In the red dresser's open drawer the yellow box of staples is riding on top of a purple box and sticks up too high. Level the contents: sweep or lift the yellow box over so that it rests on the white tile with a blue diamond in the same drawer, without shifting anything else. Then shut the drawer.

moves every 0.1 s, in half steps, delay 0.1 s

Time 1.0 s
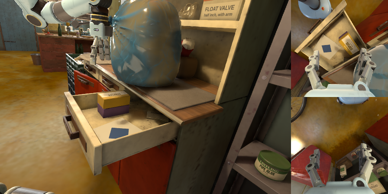C522 R484535251499600500510500599104e409503258 L457533414500600500511500599104e385494443

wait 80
L503508503501492499495
L505516509502484496500
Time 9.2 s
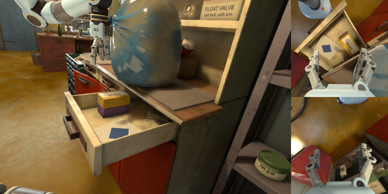C522 R484535251499600500510500599104e409503258 L457533414500600500511500599104e385494443

L509530513500478494500
L512540519500474494500
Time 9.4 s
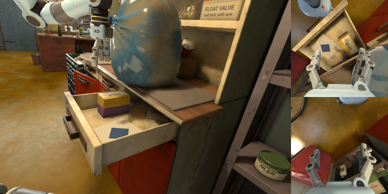C522 R484535251499600500510500599104e409503259 L457535414501600500506500600099e385494442

L516552523502470493500
L520560528502468493500
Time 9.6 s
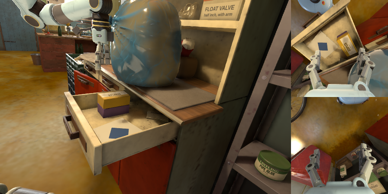C522 R484535251499600500510500599104e409503259 L459539416503600500496500600099e383495442

L522566526502466493500
L520564528503466492500
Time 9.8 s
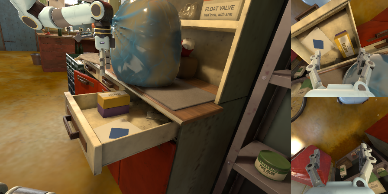C522 R484535251499600500510500599104e409503259 L461546419505600501484499599099e382497440

L520560528503466492500
L517554525503466492500
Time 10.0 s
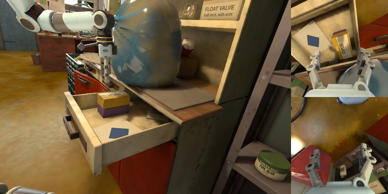C522 R484535251499600500510500599104e409503259 L463553422507600503472499596099e382499437

L516544520503468492500
L512534516503472492500
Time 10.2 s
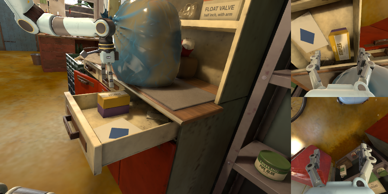C522 R484535251499600500510500599104e409503259 L465559425509600505460499592099e382501435

L510524510503476494500
L505516506502480496500
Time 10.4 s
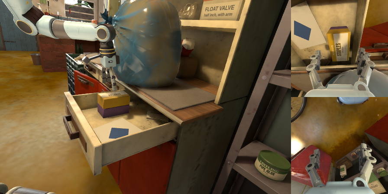C522 R484535251499600500510500599104e409503259 L467563427511599507450500587099e382502433

hold
L499502501
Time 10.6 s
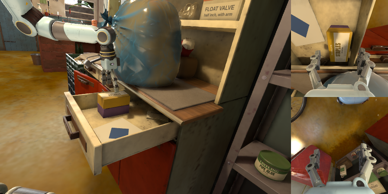C522 R484535251499600500510500599104e409503259 L467565427512599508444500583099e382503432

hold
hold
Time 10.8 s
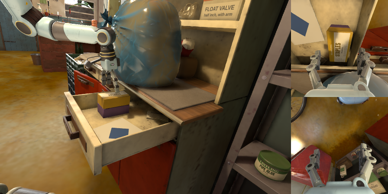C522 R484535251499600500510500599104e409503259 L467565428512599508443500582099e382503432

hold
hold
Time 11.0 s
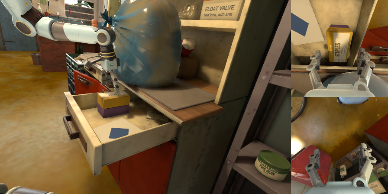C522 R484535251499600500510500599104e409503259 L467565428512599508443500582099e382503432

hold
hold
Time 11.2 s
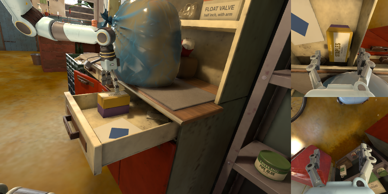C522 R484535251499600500510500599104e409503259 L467565428512599508443500582099e382503432

hold
hold
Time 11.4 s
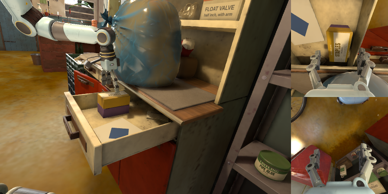C522 R484535251499600500510500599104e409503259 L467565428512599508443500582099e382503432

hold
hold
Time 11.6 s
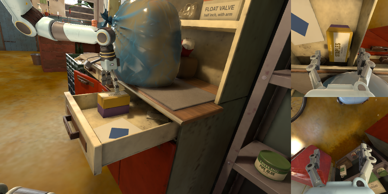C522 R484535251499600500510500599104e409503259 L467565428512599508443500582099e382503432

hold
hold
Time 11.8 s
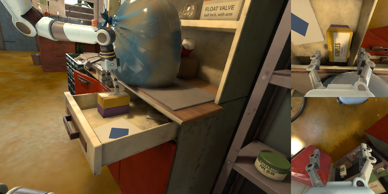C522 R484535251499600500510500599104e409503259 L467565428512599508443500582099e382503432

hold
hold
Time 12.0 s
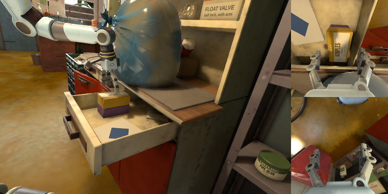C522 R484535251499600500510500599104e409503259 L467565428512599508443500582099e382503432

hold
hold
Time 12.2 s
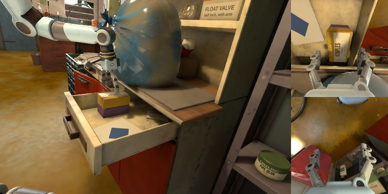C522 R484535251499600500510500599104e409503259 L467565428512599508443500582099e382503432

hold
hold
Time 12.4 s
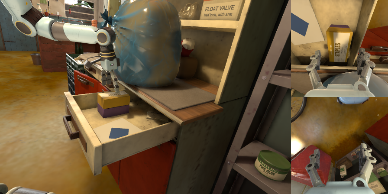C522 R484535251499600500510500599104e409503259 L467565428512599508443500582099e382503432

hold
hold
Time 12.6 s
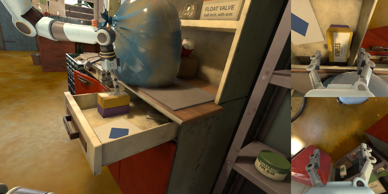C522 R484535251499600500510500599104e409503259 L467565428512599508443500582099e382503432

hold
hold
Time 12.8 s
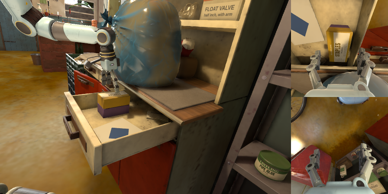C522 R484535251499600500510500599104e409503259 L467565428512599508443500582099e382503432

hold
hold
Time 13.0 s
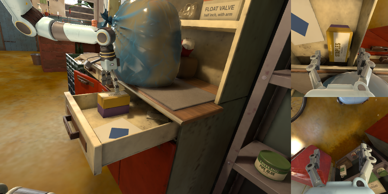C522 R484535251499600500510500599104e409503259 L467565428512599508443500582099e382503432

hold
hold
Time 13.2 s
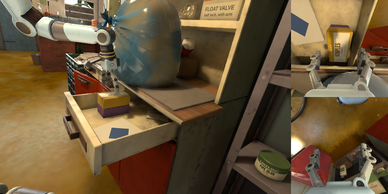C522 R484535251499600500510500599104e409503259 L467565428512599508443500582099e382503432

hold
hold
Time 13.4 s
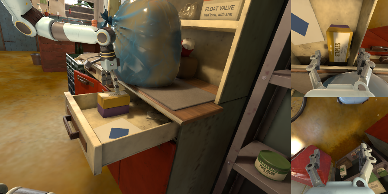C522 R484535251499600500510500599104e409503259 L467565428512599508443500582099e382503432

L500502500
L501510501
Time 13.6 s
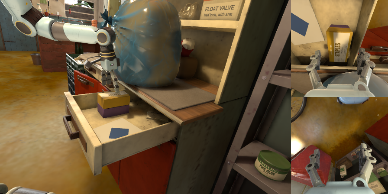C522 R484535251499600500510500599104e409503259 L467565428512599508443500582099e382503432

L501524501
L501540501
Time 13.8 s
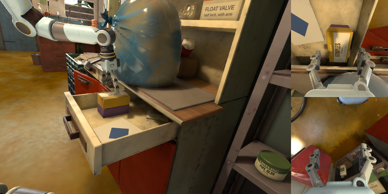C522 R484535251499600500510500599104e409503259 L468566428512599508443500582099e382503431

L500550500500502500500
L500548500
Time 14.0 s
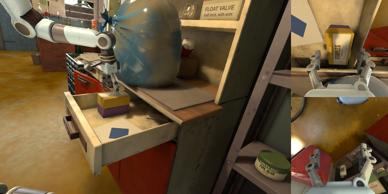C522 R484535251499600500510500599104e409503259 L468570428512599508443500582099e383505429

L500538500
L500526500
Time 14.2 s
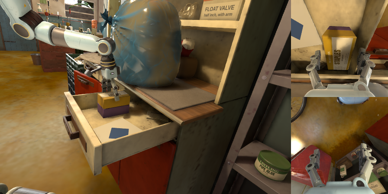C522 R484535251499600500510500599104e409503259 L468576428512599508444500583099e383506427

L499518501
hold
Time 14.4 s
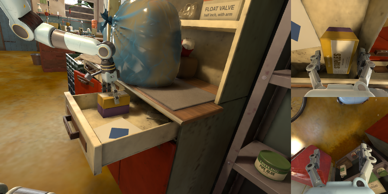C522 R484535251499600500510500599104e409503259 L468579428512599508444500583099e383507425

L499502499
L499500499
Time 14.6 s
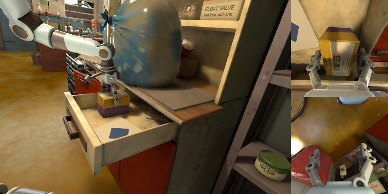C522 R484535251499600500510500599104e409503259 L468580428512599508444500583099e383507425

L499500499500500500473
hold
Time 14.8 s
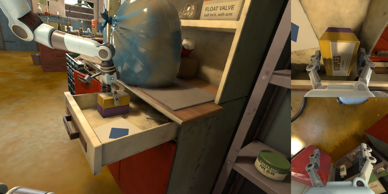C522 R484535251499600500510500599104e409503259 L468580428512599508444500583099e383507424

hold
hold
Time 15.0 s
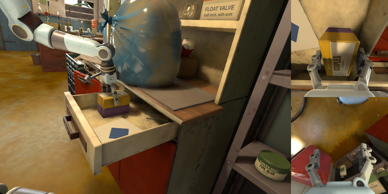C522 R484535251499600500510500599104e409503259 L468580428512599508444500583090e383507424

L499500501
hold
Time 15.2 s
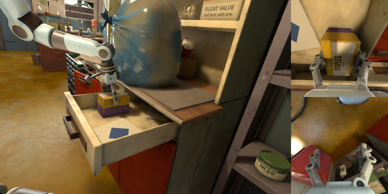C522 R484535251499600500510500599104e409503259 L468580428512599508444500583079e383507424

hold
hold
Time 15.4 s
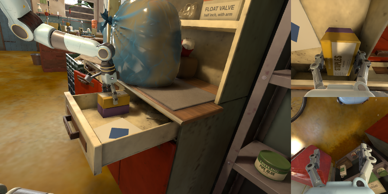C522 R484535251499600500510500599104e409503259 L468580428512599508444500583077e383507425

L500486500
L500472494
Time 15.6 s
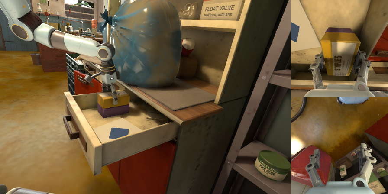C522 R484535251499600500510500599104e409503259 L468580428512599508444500583077e383507425

L509464475
L515466454
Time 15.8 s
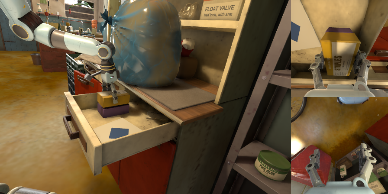C522 R484535251499600500510500599104e409503259 L468578428512599508443500582077e383507425

L523478427
L527490412
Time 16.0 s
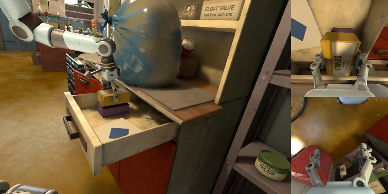C522 R484535251499600500510500599104e409503259 L469575423512599508444500583077e384508423

L529496402
L529498399
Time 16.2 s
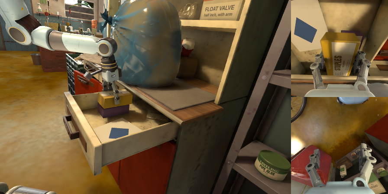C522 R484535251499600500510500599104e409503259 L472574414512599508443500583077e387511415

R497498500 L528500401
L528502403
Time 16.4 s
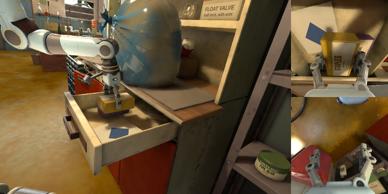C522 R484535251499600500510500599104e409503259 L475574403512599508443500582077e390514405

L525520415
L520538430
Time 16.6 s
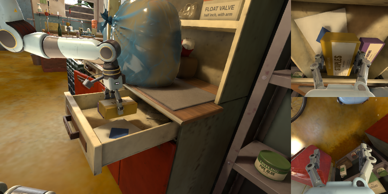C522 R484535251499600500510500599104e409503259 L479575393512599509443500582077e393515395

L513550455
L507550478
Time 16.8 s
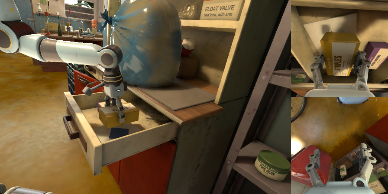C522 R484535251499600500510500599104e409503259 L481579385511599509443499582077e396515388

L500542494
L497526500
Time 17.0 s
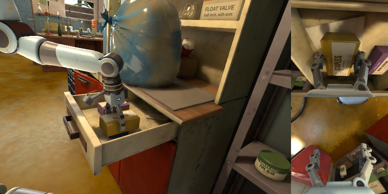C522 R484535251499600500510500599104e409503259 L482585382511599508443500582077e398515385

L497512503
hold
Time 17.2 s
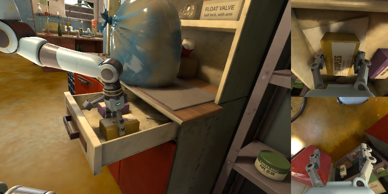C522 R484535251499600500510500599104e409503259 L482589382512599508443500582077e398515385

L499496501
hold
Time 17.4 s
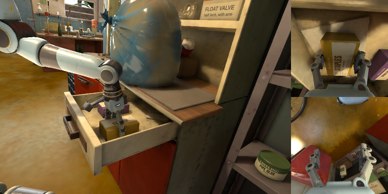C522 R484535251499600500510500599104e409503259 L482589382512599508443500582077e398515385

hold
hold
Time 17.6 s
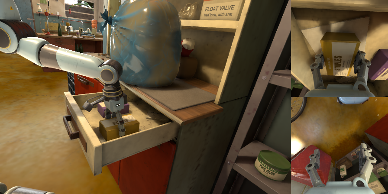C522 R484535251499600500510500599104e409503259 L482589382512599508443500582077e398515385

hold
hold
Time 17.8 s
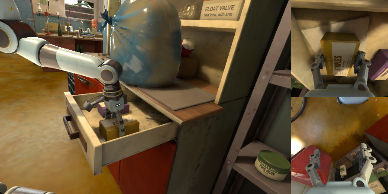C522 R484535251499600500510500599104e409503259 L482589382512599508443500582077e398515385

hold
hold
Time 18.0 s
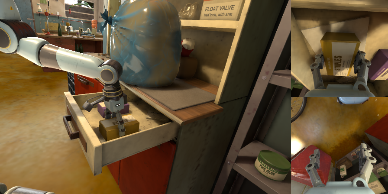C522 R484535251499600500510500599104e409503258 L482589382512599508443500582077e398515385

hold
hold
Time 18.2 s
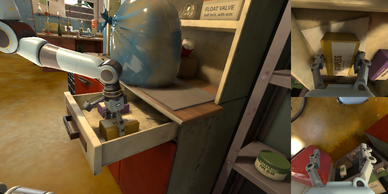C522 R484535251499600500510500599104e409503258 L482589382512599508443500582077e398515385

hold
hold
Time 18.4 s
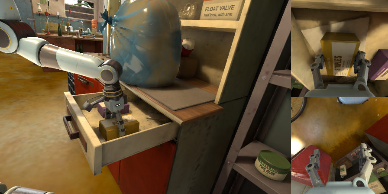C522 R484535251499600500510500599104e409503258 L482589382512599508443500582077e398515385

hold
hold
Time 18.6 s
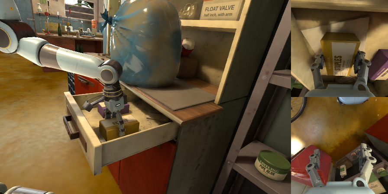C522 R484535251499600500510500599104e409503259 L482589382512599508443500582077e398515385

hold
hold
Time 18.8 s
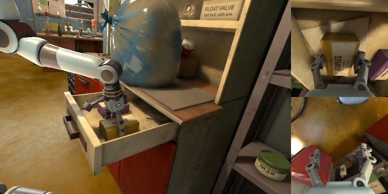C522 R484535251499600500510500599104e409503259 L482589382512599508443500582077e398515385

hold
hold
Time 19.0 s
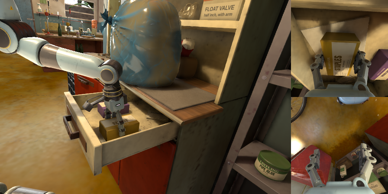C522 R484535251499600500510500599104e409503259 L482589382512599508443500582077e398515385

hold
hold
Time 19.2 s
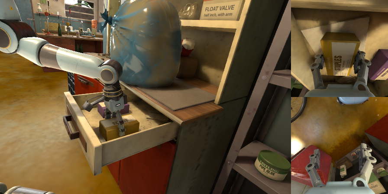C522 R484535251499600500510500599104e409503259 L482589382512599508443500582077e398515385

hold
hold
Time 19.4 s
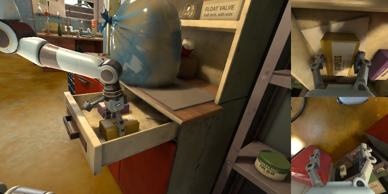C522 R484535251499600500510500599104e409503259 L482589382512599508443500582077e398515385

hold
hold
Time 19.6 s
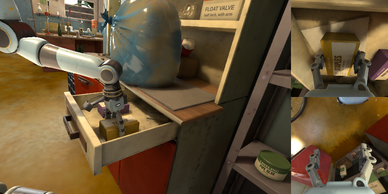C522 R484535251499600500510500599104e409503259 L482589382512599508443500582077e398515385

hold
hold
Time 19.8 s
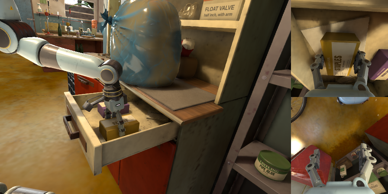C522 R484535251499600500510500599104e409503259 L482589382512599508443500582077e398515385

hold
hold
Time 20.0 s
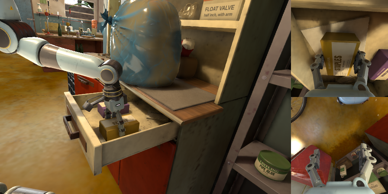C522 R484535251499600500510500599104e409503259 L482589382512599508443500582077e398515385

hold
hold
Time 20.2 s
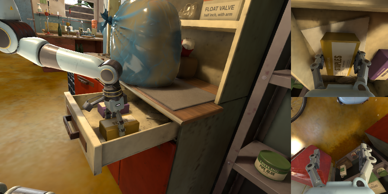C522 R484535251499600500510500599104e409503259 L482589382512599508443500582077e398515385

L500502500
L500506500
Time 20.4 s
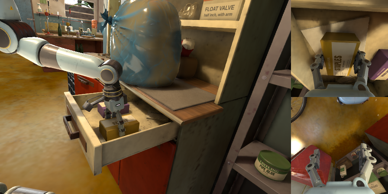C522 R484535251499600500510500599104e409503259 L482589382512599508443500582077e398515385

L499506499
L499502499
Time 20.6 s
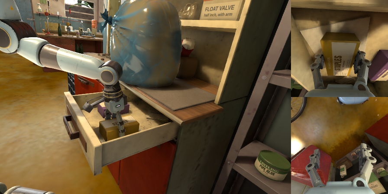C522 R484535251499600500510500599104e409503259 L482590383512599508443500582077e399515385

L497502500
L499504501500500500516
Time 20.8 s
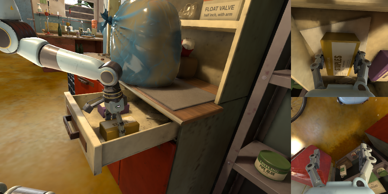C522 R484535251499600500510500599104e409503259 L482590382512599508443500582077e399515385

R500500500
hold
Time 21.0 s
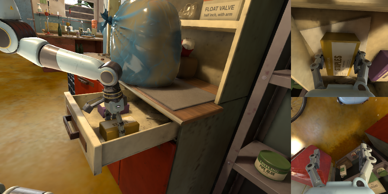C522 R484535251499600500510500599104e409503259 L482591382512599508443500582082e399515385

hold
hold
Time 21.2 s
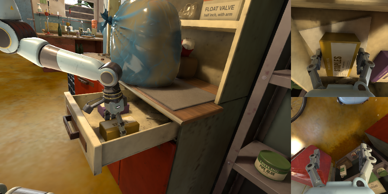C522 R484535251499600500510500599104e409503258 L482591382512599508443500582096e399515385

L499500499
hold
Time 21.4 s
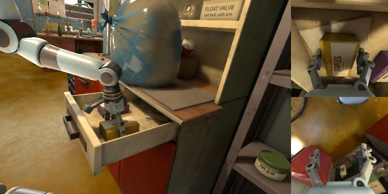C522 R484535251499600500510500599104e409503258 L482591382512599508443500582097e399515385

hold
hold
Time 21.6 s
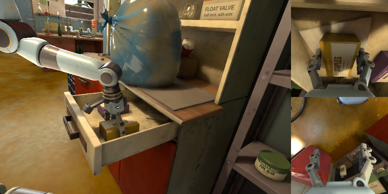C522 R484535251499600500510500599104e409503258 L482591382512599508443500582097e399515385

L499482501
L499460501
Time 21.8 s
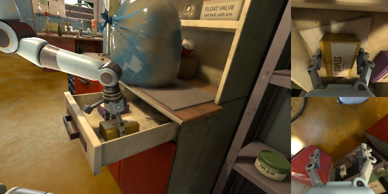C522 R484535251499600500510500599104e409503258 L482591382512599508443500582097e399515385

L497432500
L493412498
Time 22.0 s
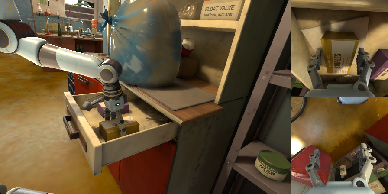C522 R484535251499600500510500599104e409503258 L482587382512599508443500582097e397515385

L476406495
L452418492500502500460
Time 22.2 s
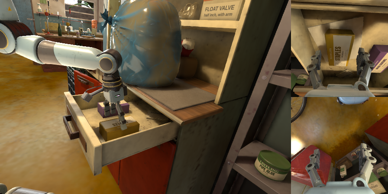C522 R484535251499600500510500599104e409503258 L481578382513599508443501582097e395516386

L423446487497502497460
L400474483496502496460
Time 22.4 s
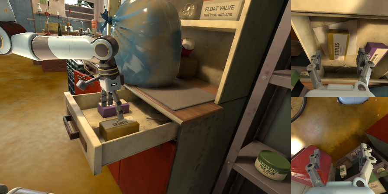C522 R484535251499600500510500599104e409503258 L477569381513599508444501583094e391517386

L389492483496500496460
L387498481496500496460
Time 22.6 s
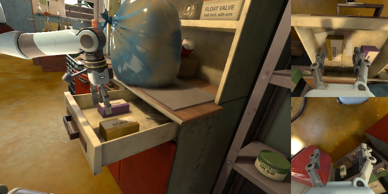C522 R484535251499600500510500599104e409503258 L467566380515599506444503583071e380518385

L387500481495502494460
L387504481492502494460
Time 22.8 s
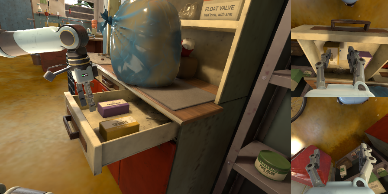C522 R484535251499600500510500599104e409503258 L455565378517598505444506583043e367518384

L389510483492502494472
L396520485495502494500
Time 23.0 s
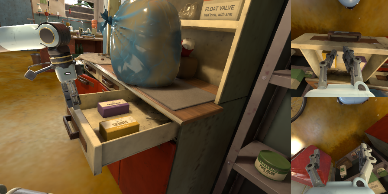C522 R484535251499600500510500599104e409503258 L443565376520598502445509583014e353516382

L418546488495502494500
L445570494495502494500
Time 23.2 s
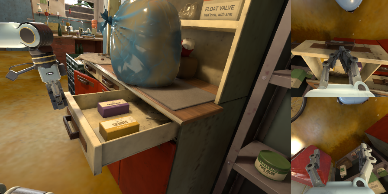C522 R484535251499600500510500599104e409503258 L432567374522597500446512583000e340511380

L475580499493500495500
L494576503493500495500
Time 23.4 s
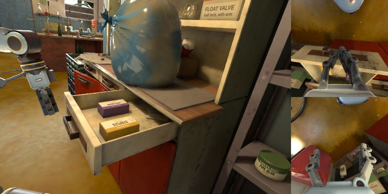C522 R483535251499600500510500599104e409503258 L426574373525597498447515583000e333508380

L504558504
L503538503
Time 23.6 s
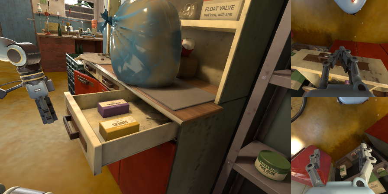C522 R484535251499600500510500599104e409503258 L425583374526596496447518583000e333508383

L501518501499500499500
hold
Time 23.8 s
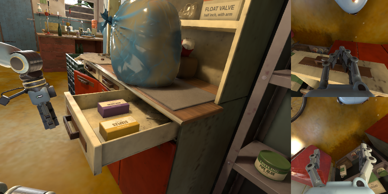C522 R484535251499600500510500599104e409503259 L425587374527596495447519583000e335509384

hold
hold
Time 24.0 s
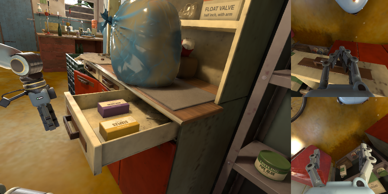C522 R484535251499600500510500599104e409503258 L425588374527596494447520583000e335509385

hold
hold
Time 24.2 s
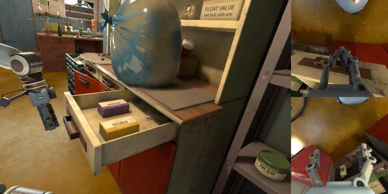C522 R484535251499600500510500599104e409503258 L425588374527596494447520583000e335509385

hold
hold
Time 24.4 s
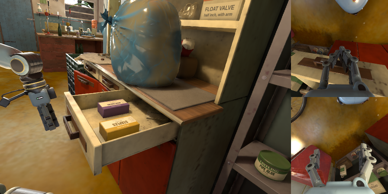C522 R484535251499600500510500599104e409503258 L425588374527596494447520583000e335509385

hold
hold
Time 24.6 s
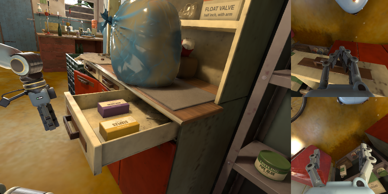C522 R484535251499600500510500599104e409503258 L425588374527596494447520583000e335509385

L500500500
hold
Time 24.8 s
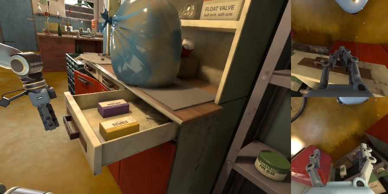C522 R484535251499600500510500599104e409503258 L425588374527596494447520583000e335509385

hold
hold
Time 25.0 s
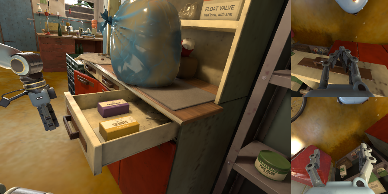C522 R484535251499600500510500599104e409503258 L425588374527596494447520583000e335509385

hold
hold
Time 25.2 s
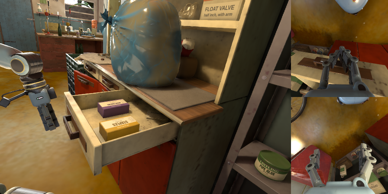C522 R484535251499600500510500599104e409503258 L425588374527596494447520583000e335509385

hold
hold
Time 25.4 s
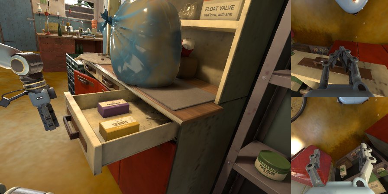C522 R484535251499600500510500599104e409503258 L425588374527596494447520583000e335509385

hold
hold
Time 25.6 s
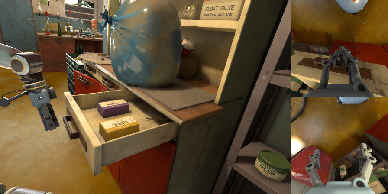C522 R484535251499600500510500599104e409503258 L425588374527596494447520583000e335509385

hold
hold
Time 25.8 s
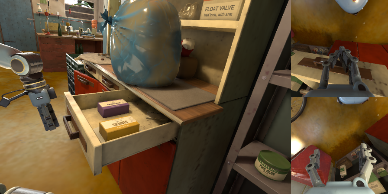C522 R484535251499600500510500599104e409503258 L425588374527596494447520583000e335509385

hold
hold
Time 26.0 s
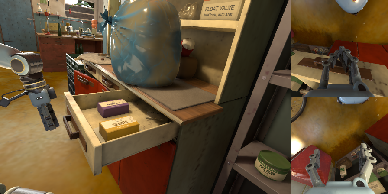C522 R484535251499600500510500599104e409503259 L425588374527596494447520583000e335509385

hold
hold
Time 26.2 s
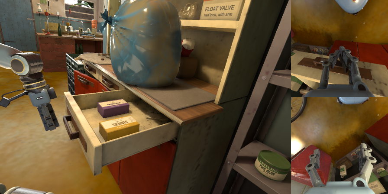C522 R484535251499600500510500599104e409503259 L425588374527596494447520583000e335509385

hold
hold
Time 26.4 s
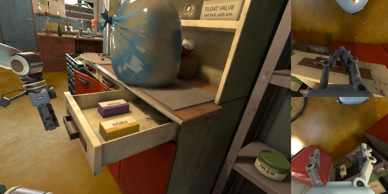C522 R484535251499600500510500599104e409503259 L425588374527596494447520583000e335509385

hold
hold
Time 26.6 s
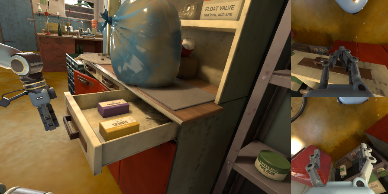C522 R484535251499600500510500599104e409503259 L425588374527596494447520583000e335509385

L501498501
L508498506
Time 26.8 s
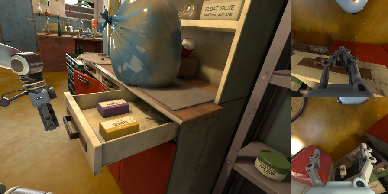C522 R484535251499600500510500599104e409503259 L425588374527596494447520583000e335509385

L517496512
L525496518
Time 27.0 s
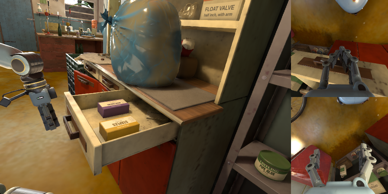C522 R484535251499600500510500599104e409503259 L426588374527596494447520583000e335509385

L532496522501500499500
L543498529504500499500
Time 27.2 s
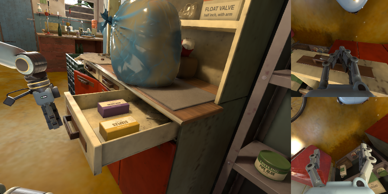C522 R484535251499600500510500599104e409503258 L429588376527596494447520583000e337510388

L555498536506500497500
L569500545507498496500
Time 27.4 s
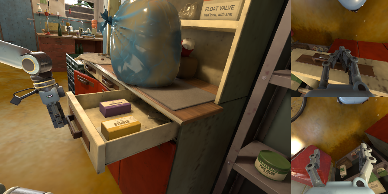C522 R484535251499600500510500599104e409503258 L432588379527596495447519583000e341512391

L576500552510498493500
L580500554514498492500
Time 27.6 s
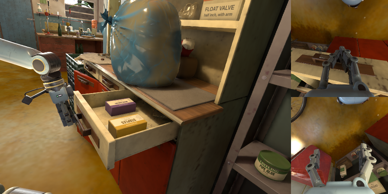C522 R484535251499600500510500599104e409503258 L439588383528596498447518583000e347513394

L579500553516496491500
L579500553516496491500
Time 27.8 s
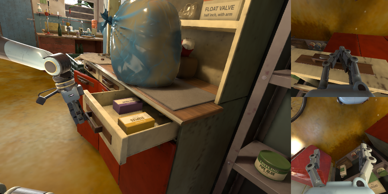C522 R484535251499600500510500599104e409503258 L448588389531595503447515584000e354515397

L579500553517496492500
L580500554517496492500
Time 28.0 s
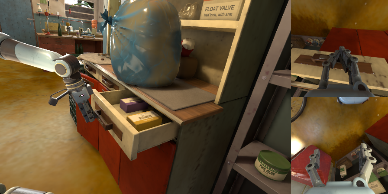C522 R484535251499600500510500599104e409503258 L456588395534594509446512583000e360516399

L579502555516496491500
L577502554516498491500
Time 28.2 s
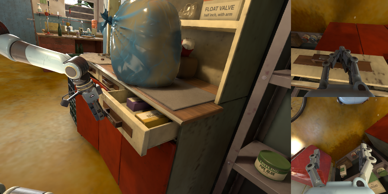C522 R484535251499600500510500599104e409503258 L465589401536592515445508583000e368517400

L576500552516498491500
L574500551514498492500
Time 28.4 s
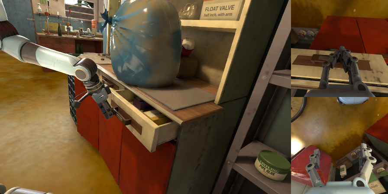C522 R484535251499600500510500599104e409503259 L473589407539590521445505583000e375517401

L572498548512498495500
L559498541507498496500
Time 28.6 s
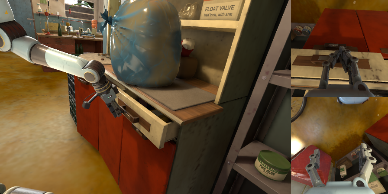C522 R484535251499600500510500599104e409503259 L482589412542587526444502583000e382516401

L547498533504498496500
L532500522
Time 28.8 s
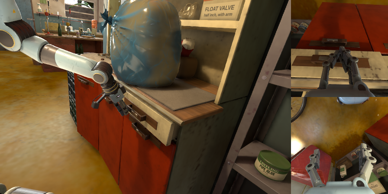C522 R484535251499600500510500599104e409503258 L489589417543586529444500583000e389515402

L522498515
L517498512
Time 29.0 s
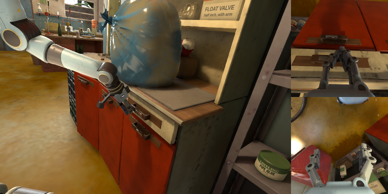C522 R484535251499600500510500599104e409503259 L493589420543585530443500582000e393514403

L514498509
L508500506
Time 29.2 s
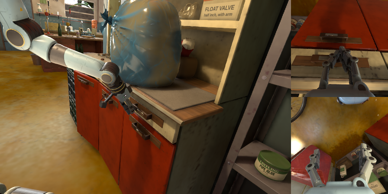C522 R484535251499600500510500599104e409503259 L494589421543585529443500582000e395513403

hold
hold
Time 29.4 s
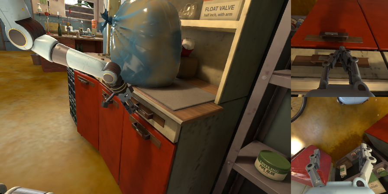C522 R484535251499600500510500599104e409503258 L496589422543585530443500582000e396513403

hold
L504498502
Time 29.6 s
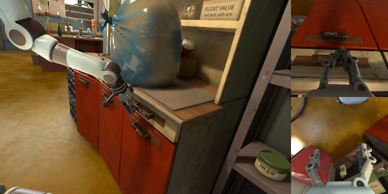C522 R484535251499600500510500599104e409503258 L495589422543585530443500582000e396513403

L507498505
L512498508
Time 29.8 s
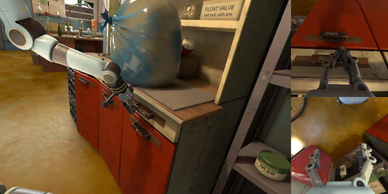C522 R484535251499600500510500599104e409503258 L496589422543585530443500582000e397513403

L515498510
L501500501
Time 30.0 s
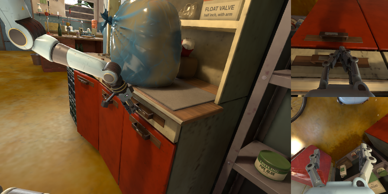C522 R483535251500600500510500599104e409503258 L496589422543586529443500582000e397513403

hold
L500500500500500500500
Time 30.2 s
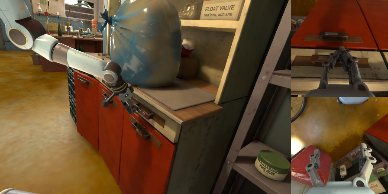C522 R483535250499600500510500599104e409503258 L496589422543585529443500582000e397513403

hold
L501500501
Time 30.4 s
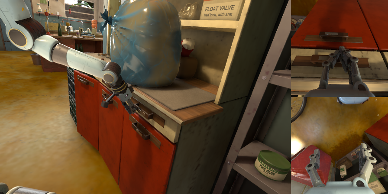C522 R484535251499600500510500599104e409503259 L496589422543585529443500582000e397513403

hold
L499498499
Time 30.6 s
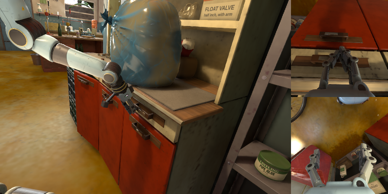C522 R484535251499600500510500599104e409503259 L496589422543586529443500582000e397513403

L486494491
L470488479500500500540
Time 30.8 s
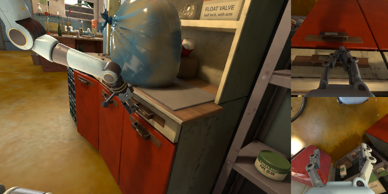C522 R484535251499600500510500599104e409503258 L496589422543585529443500582000e397513403

L448482464501500499540
L432476454501500499540
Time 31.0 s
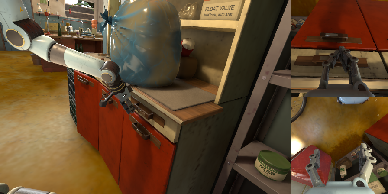C522 R484535251499600500510500599104e409503258 L493588420543586529443500582000e393514403

L430476453500500500540
L439480458500500500540
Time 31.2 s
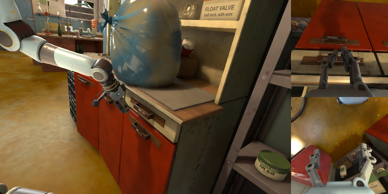C522 R484535251499600500510500599104e409503258 L486585415543585530443500582016e385516401

L456486470500500500540
L471492480499500501540
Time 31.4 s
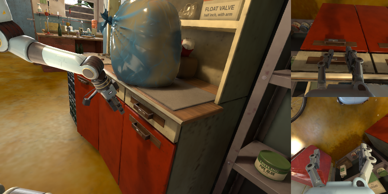C522 R484535251499600500510500599104e409503258 L479583410543585530443500582044e377517400

L483496491499500501540
L494498497500500500532
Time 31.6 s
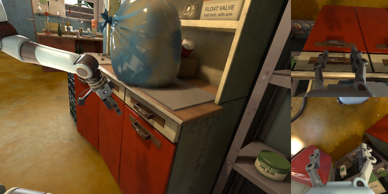C522 R484535251499600500510500599104e409503258 L476582408543585530443500582072e374517398

hold
hold
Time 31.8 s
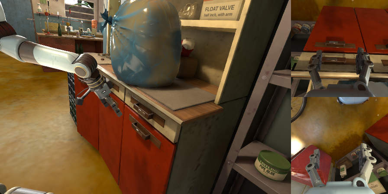C522 R484535251499600500510500599104e409503258 L475582408543585530443500582100e373517398

hold
hold
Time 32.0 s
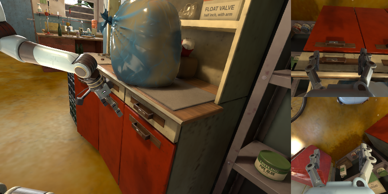C522 R484535251499600500510500599104e409503258 L475582408543585530443500582104e373517398

hold
hold
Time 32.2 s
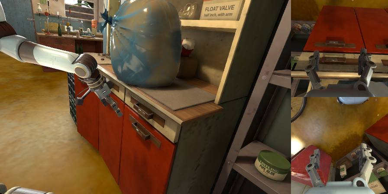C522 R484535251499600500510500599104e409503259 L475582408543585530443500582104e373517398

hold
hold
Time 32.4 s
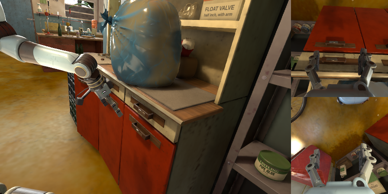C522 R484535251499600500510500599104e409503259 L475582408543585530443500582104e373517398

hold
hold
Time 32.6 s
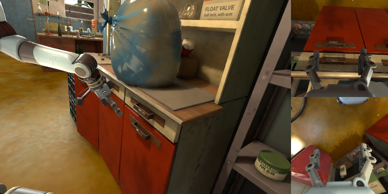C522 R484535251499600500510500599104e409503259 L475582408543585530443500582104e373517398

hold
hold
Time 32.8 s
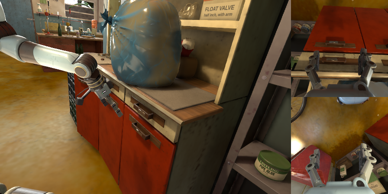C522 R484535251499600500510500599104e409503259 L475582408543585530443500582104e373517398

hold
hold
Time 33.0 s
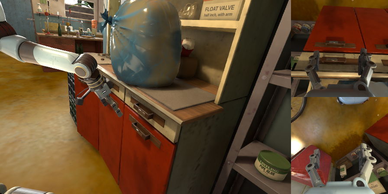C522 R484535251499600500510500599104e409503259 L475582408543585530443500582104e373517398

hold
hold
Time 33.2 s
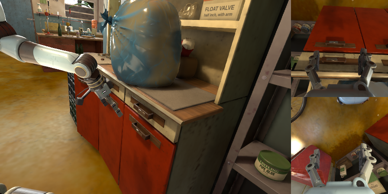C522 R484535251499600500510500599104e409503259 L475582408543585530443500582104e373517398

done
